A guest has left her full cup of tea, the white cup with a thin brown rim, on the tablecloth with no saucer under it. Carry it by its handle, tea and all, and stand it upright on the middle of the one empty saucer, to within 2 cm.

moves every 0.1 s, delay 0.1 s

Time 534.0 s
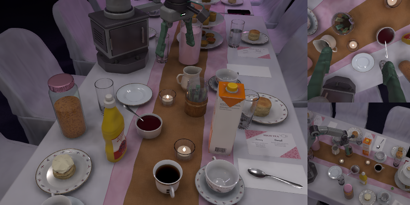C539 R517595428499600500417500444100

hold
R500500497499501500500
R499500492497501500491
R498501482495502500500
R498502472491504501491
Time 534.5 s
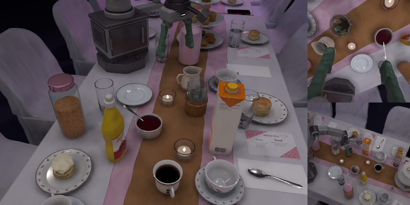C539 R516595424499600496416497446091

R498504464488506501500
R497506458486507501488
R496509454484508500500
R496512452483508500487
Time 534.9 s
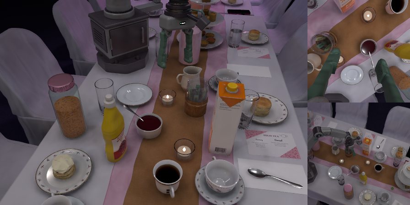C539 R515598407497597477411486456070

R496514451484507499500
R496516451484507498487
R496519451484507496500
R496521450484506495489
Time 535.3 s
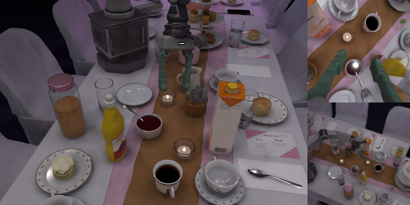C539 R513605386496590456407481470048

R496522451485504494500
R497523452486503493494
R497525453487503492500
R497526453488502491497
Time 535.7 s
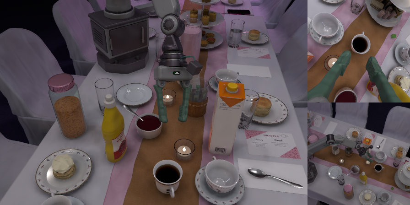C539 R512614368500580441404484478033

R499527454489501490500
R499527454489500490500
R500524459489500491500
R501520467491499492500
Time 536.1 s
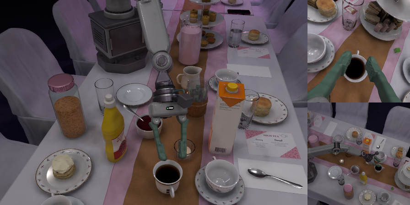C539 R511626349510570429402494481030

R501514476493499494500
R500509485495499496500
R500504492497500498500
hold
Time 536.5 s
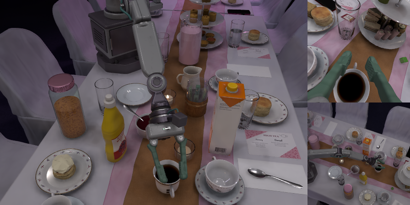C539 R511632341516562423402500480030

hold
hold
R500502499
R500504499
R500507498
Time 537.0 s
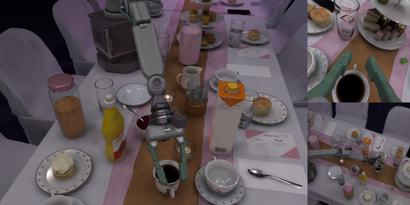C539 R511632340515562423402500480030

R500510498
R501511497
R501512496
R501511496
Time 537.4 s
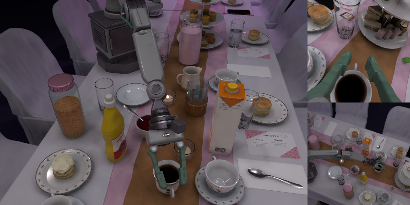C539 R511636339515561422402500481030

R501509496
R501507496
R501506497
R501505497
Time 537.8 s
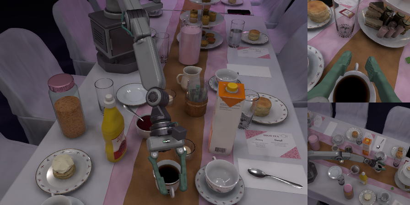C539 R511640338515560422402500481030

hold
hold
R500500500
hold
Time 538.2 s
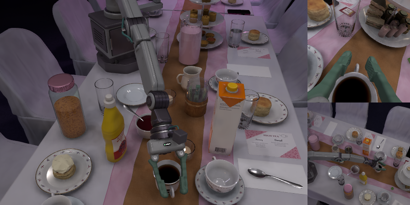C539 R511641337515561423402500481030

R500500500500500500476
hold
hold
hold
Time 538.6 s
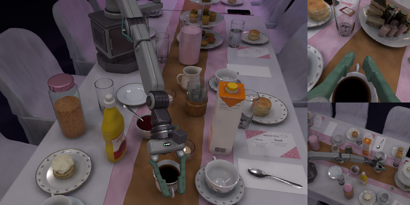C539 R511641337515561423402500481009

hold
hold
R500500500500500499497
hold
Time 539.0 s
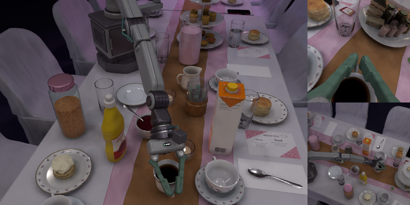C539 R511641337515561423402500481005

hold
hold
R500500500501500500500
R501501501
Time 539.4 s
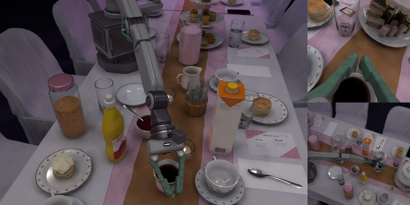C539 R511641337516561423402501481004

R501500502502499501500
R501500504503499501500
R500500504503498501500
R501500505503498501500
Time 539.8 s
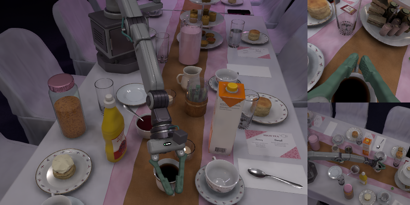C539 R512641339516564425402500480004

R501500505503498500500
R501500504503498500500
hold
hold
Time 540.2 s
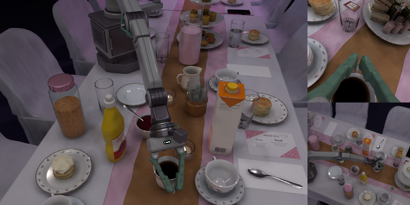C539 R512641340518567428403500477004

R500499500501500500500
hold
hold
hold
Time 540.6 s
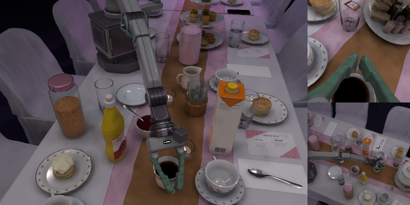C539 R512641340518568428403501477004

hold
hold
hold
hold
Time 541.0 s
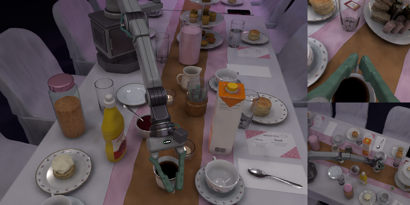C539 R512641340518568429403501477004

hold
R500501501
R501501502501499500500
R501501504503498501500
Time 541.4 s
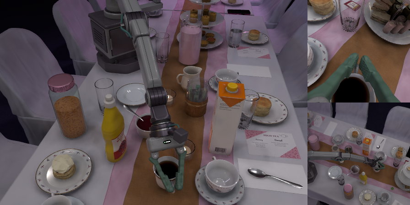C539 R512641340518568429403501477004

R501501505504497501500
R501500506504496501500
R502500508505495502500
R503499509506493502500
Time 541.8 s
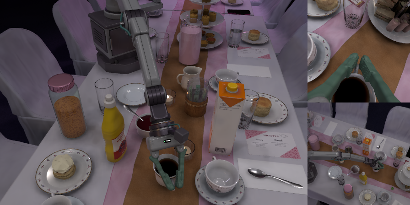C539 R512642342519571433404500473004

R504500511507491502500
R504500511506490502500
R504500512506490503500
R503500512506489503500
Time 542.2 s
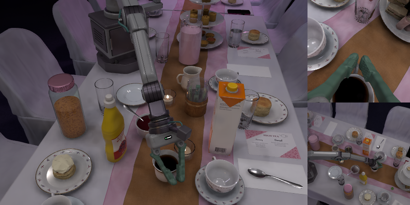C539 R514642347525578442408500461004

R503500512505489503500
R502500512505489502500
R502500512505488502500
R502500512504488503500
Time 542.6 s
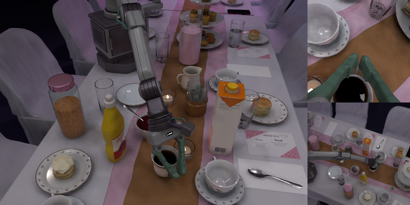C539 R515642352530583453415501447004

R503500512504488503500
R502500512504488503500
R501500513503488503500
R501500513503488503500
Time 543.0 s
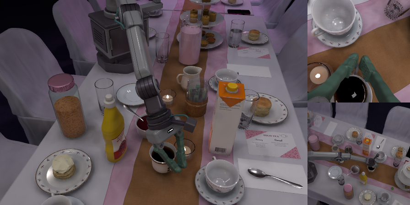C539 R516642357535587465428501431004

R501500512503488503500
R501501512502488503500
R501500513502488503500
R500500513503487504500
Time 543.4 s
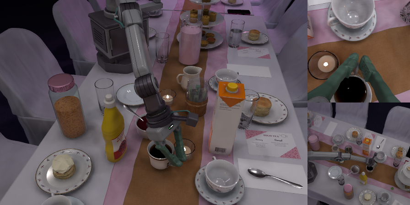C539 R517642363536590474442500419004

R499500512502487504500
R498500512502487504500
R498500512502487504500
R498500512502487504500
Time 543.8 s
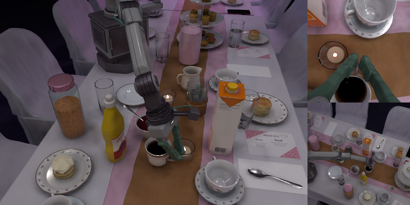C539 R516642367535592483456501410004

R498500512501487504500
R497500511501487504500
R496500511501487504500
R496500511501486505500
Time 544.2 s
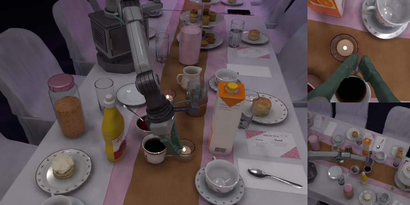C539 R515642372533594492475500403004

R496500511501486505500
R495501510501486505500
R495500510500486505500
R495500510500486505500
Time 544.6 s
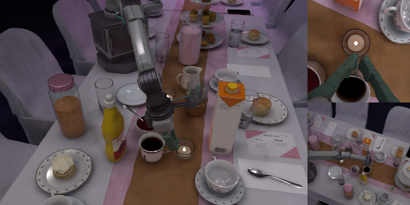C539 R513643377526597500498501400004

R495500510500486505500
R495500510500486505500
R495500510499486504500
R495500509499486504500
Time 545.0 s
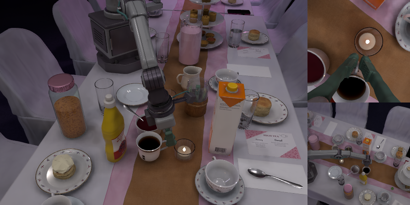C539 R511643382519598504519501402004

R495500509499486504500
R496500508499487504500
R496500507499489503500
R497500505499491502500
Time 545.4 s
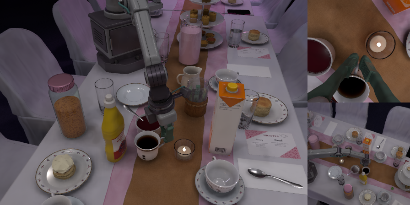C539 R510643385513599506537501407004

R497500504499493502500
R498500503500496501500
R499500502500498501500
hold
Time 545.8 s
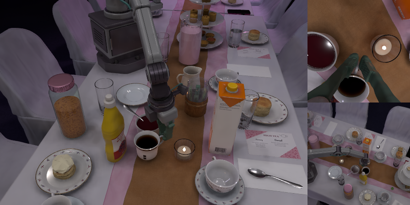C539 R509643387511599506547501412004

R500500500500499500522
hold
hold
hold
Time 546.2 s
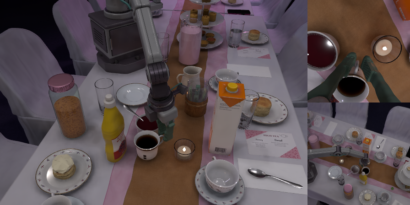C539 R508643387510599506548501412028

hold
R500499500498500502500
R500499500497500505500
R500498500496500509500
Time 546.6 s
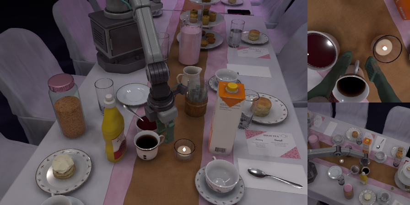C539 R508643387509599505548500412028

R499497500494500512500
R499496499492500514500
R499496499491500515500
R499496499491500516500
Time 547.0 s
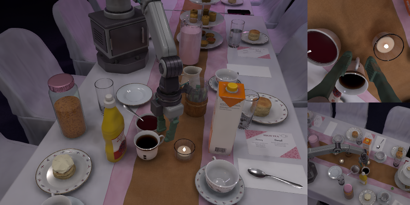C539 R508641387490599495548501412028

R500496500491501516500
R500497501492501515500
R500498501493500513500
R500498500495500510500
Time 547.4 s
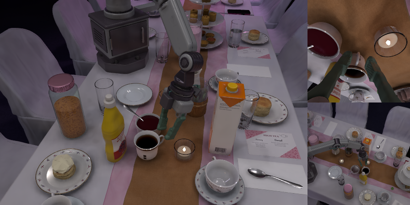C539 R508640387468593483547501412028

R501498500496500506500
R500499500498500503500
hold
hold
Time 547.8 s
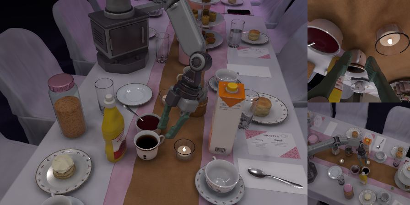C539 R508639387460589479548500412028

R498503499
R495506498
R493508497
R494509497
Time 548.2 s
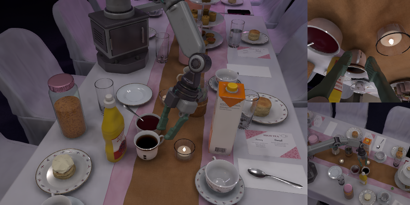C539 R507640386460589479548500412028

R496508497
R497506498
R498504499
hold
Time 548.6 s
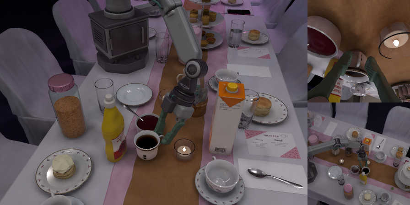C539 R505644385460589479548501412028

hold
R501499500500500500472
hold
R500500500
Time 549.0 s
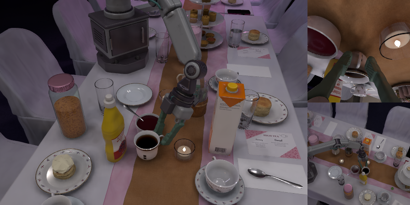C539 R505644385460589479547501412026

hold
hold
hold
hold
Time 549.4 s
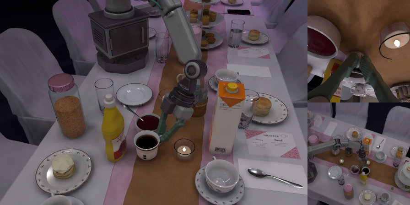C539 R505644385460589479548501412005

hold
R500500500
R500499500
R500498500
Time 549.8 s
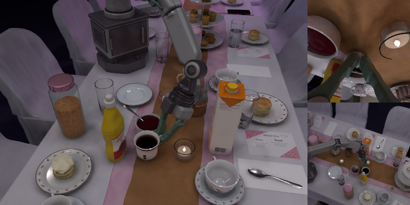C539 R505644385460589479548501412005

R500495500
R500493500
R500493500
R500494500
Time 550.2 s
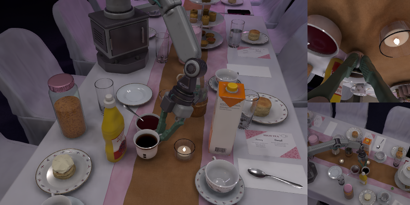C539 R505643385461590479547500412005

hold
hold
R501499500
hold
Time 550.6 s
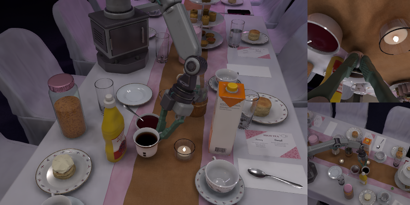C539 R505641385461590479547501412005

R500499500
hold
hold
hold
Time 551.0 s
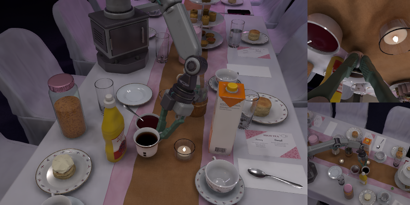C539 R505641385461590479548501412005

hold
hold
hold
hold
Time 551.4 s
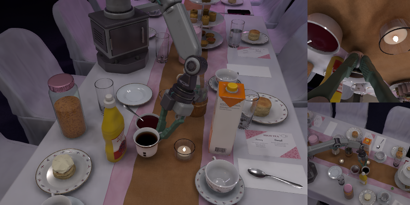C539 R505641385461590479547501412005

hold
R500496500
R500493500500501501500
R500487500
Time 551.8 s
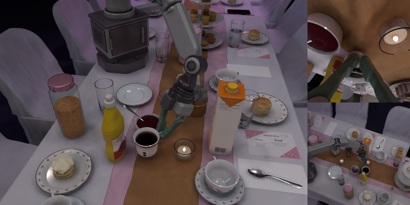C539 R505641385461590479548500412005

R501481500
R501474500
R501471502500501500500
R502475505500502500500
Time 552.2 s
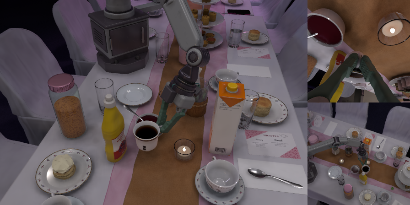C539 R505631385460589480547501412005

R503480509500502501500
R505485515500503501500
R507489520500505500500
R510494527500506500500
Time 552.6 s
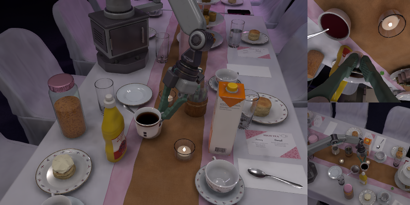C539 R507624389459589481544501410005

R512497533500506501500
R513498538500507501500
R513499540500508501500
R510499541500508500500
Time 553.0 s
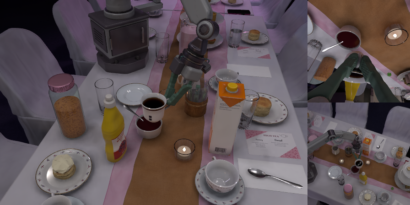C539 R512622403458589485535501406005

R506499540500507500500
R500499537501507500500
R494500534501508501500
R487500534501509501500
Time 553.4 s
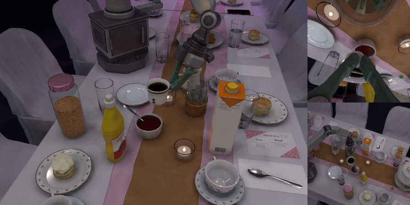C539 R514622421456589490523500403005

R481499534500510500500
R476499533500510500500
R474500532500510501500
R475501529501510501500
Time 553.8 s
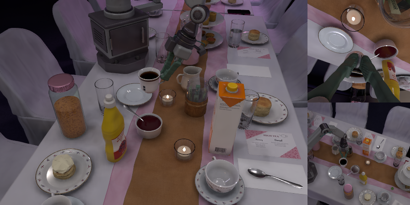C539 R506622436456589496509500400005

R478503525501509501500
R482506520500508501500
R486509515500506501500
R491514510500505501500
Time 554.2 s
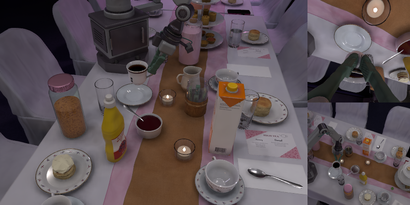C539 R498623446455589501498500400005

R494519506500504501500
R496521504500503500500
R498520502500502500500
R499514500
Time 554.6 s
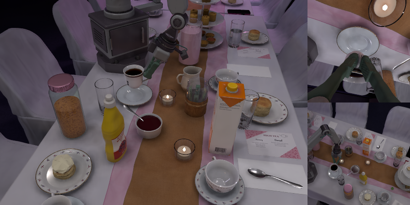C539 R495631449455589504491500400005

R500508499500501501500
hold
hold
hold
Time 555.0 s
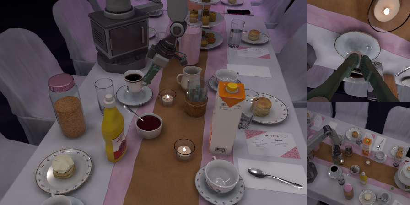C539 R494636449455589505490500401005

R500500500
hold
hold
R500501501
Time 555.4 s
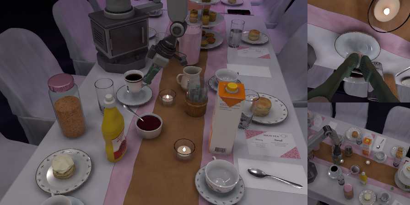C539 R494636449455589505490500401005

R500504501
R499507501
R500509501
R500509501
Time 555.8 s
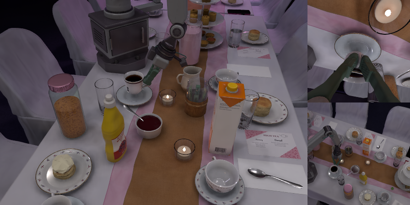C539 R494638449455589505490500401005

R500508500
R500507500
R500506500
R500504500500500500500
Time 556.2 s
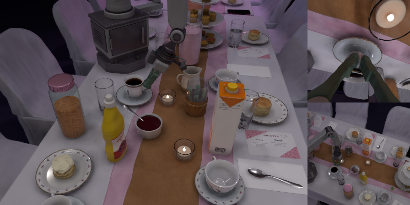C539 R494642450455589505490500401005

R500503500
hold
hold
hold
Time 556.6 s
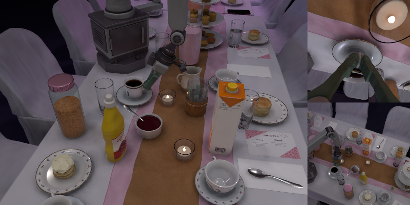C539 R494643450454589505490501401005

R500501500500500499534
R500502500
hold
hold
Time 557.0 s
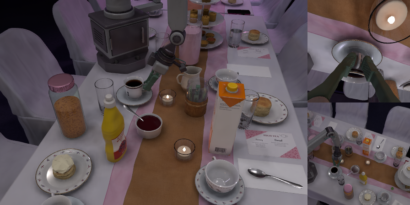C539 R494643450455589505490501401021

R500500500500500500511
R501497500
R504492500
R508484499
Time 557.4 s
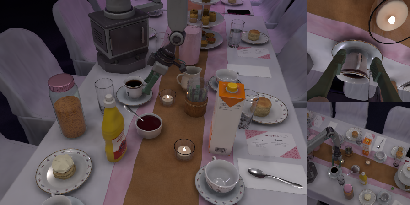C539 R494643450455589505490501401050

R512475499
R514469499
R515468499
R512473499501500500500
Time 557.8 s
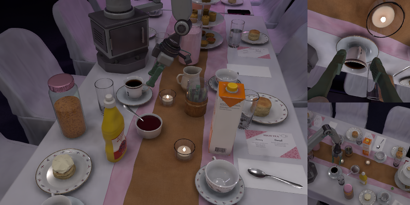C539 R499633449455589505490500401050

R508482500
R504491500
hold
hold
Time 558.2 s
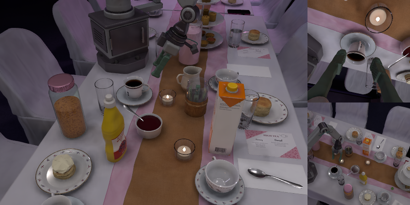C539 R503624449455589506490501401050

hold
hold
hold
hold
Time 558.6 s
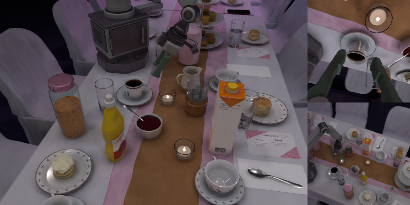C539 R503624449455589506490501401050

hold
hold
hold
hold
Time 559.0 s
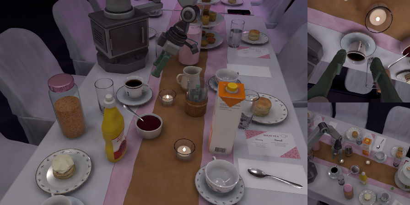C539 R503624449455589506490501401050

hold
hold
hold
hold
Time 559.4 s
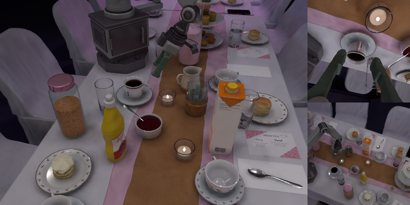C539 R503624449455589506490501401050

hold
hold
hold
hold
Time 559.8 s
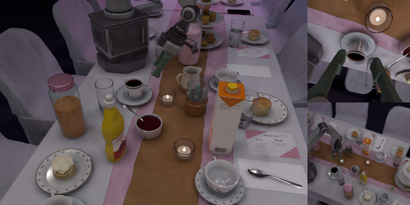C539 R503624449455589506490501401050

done
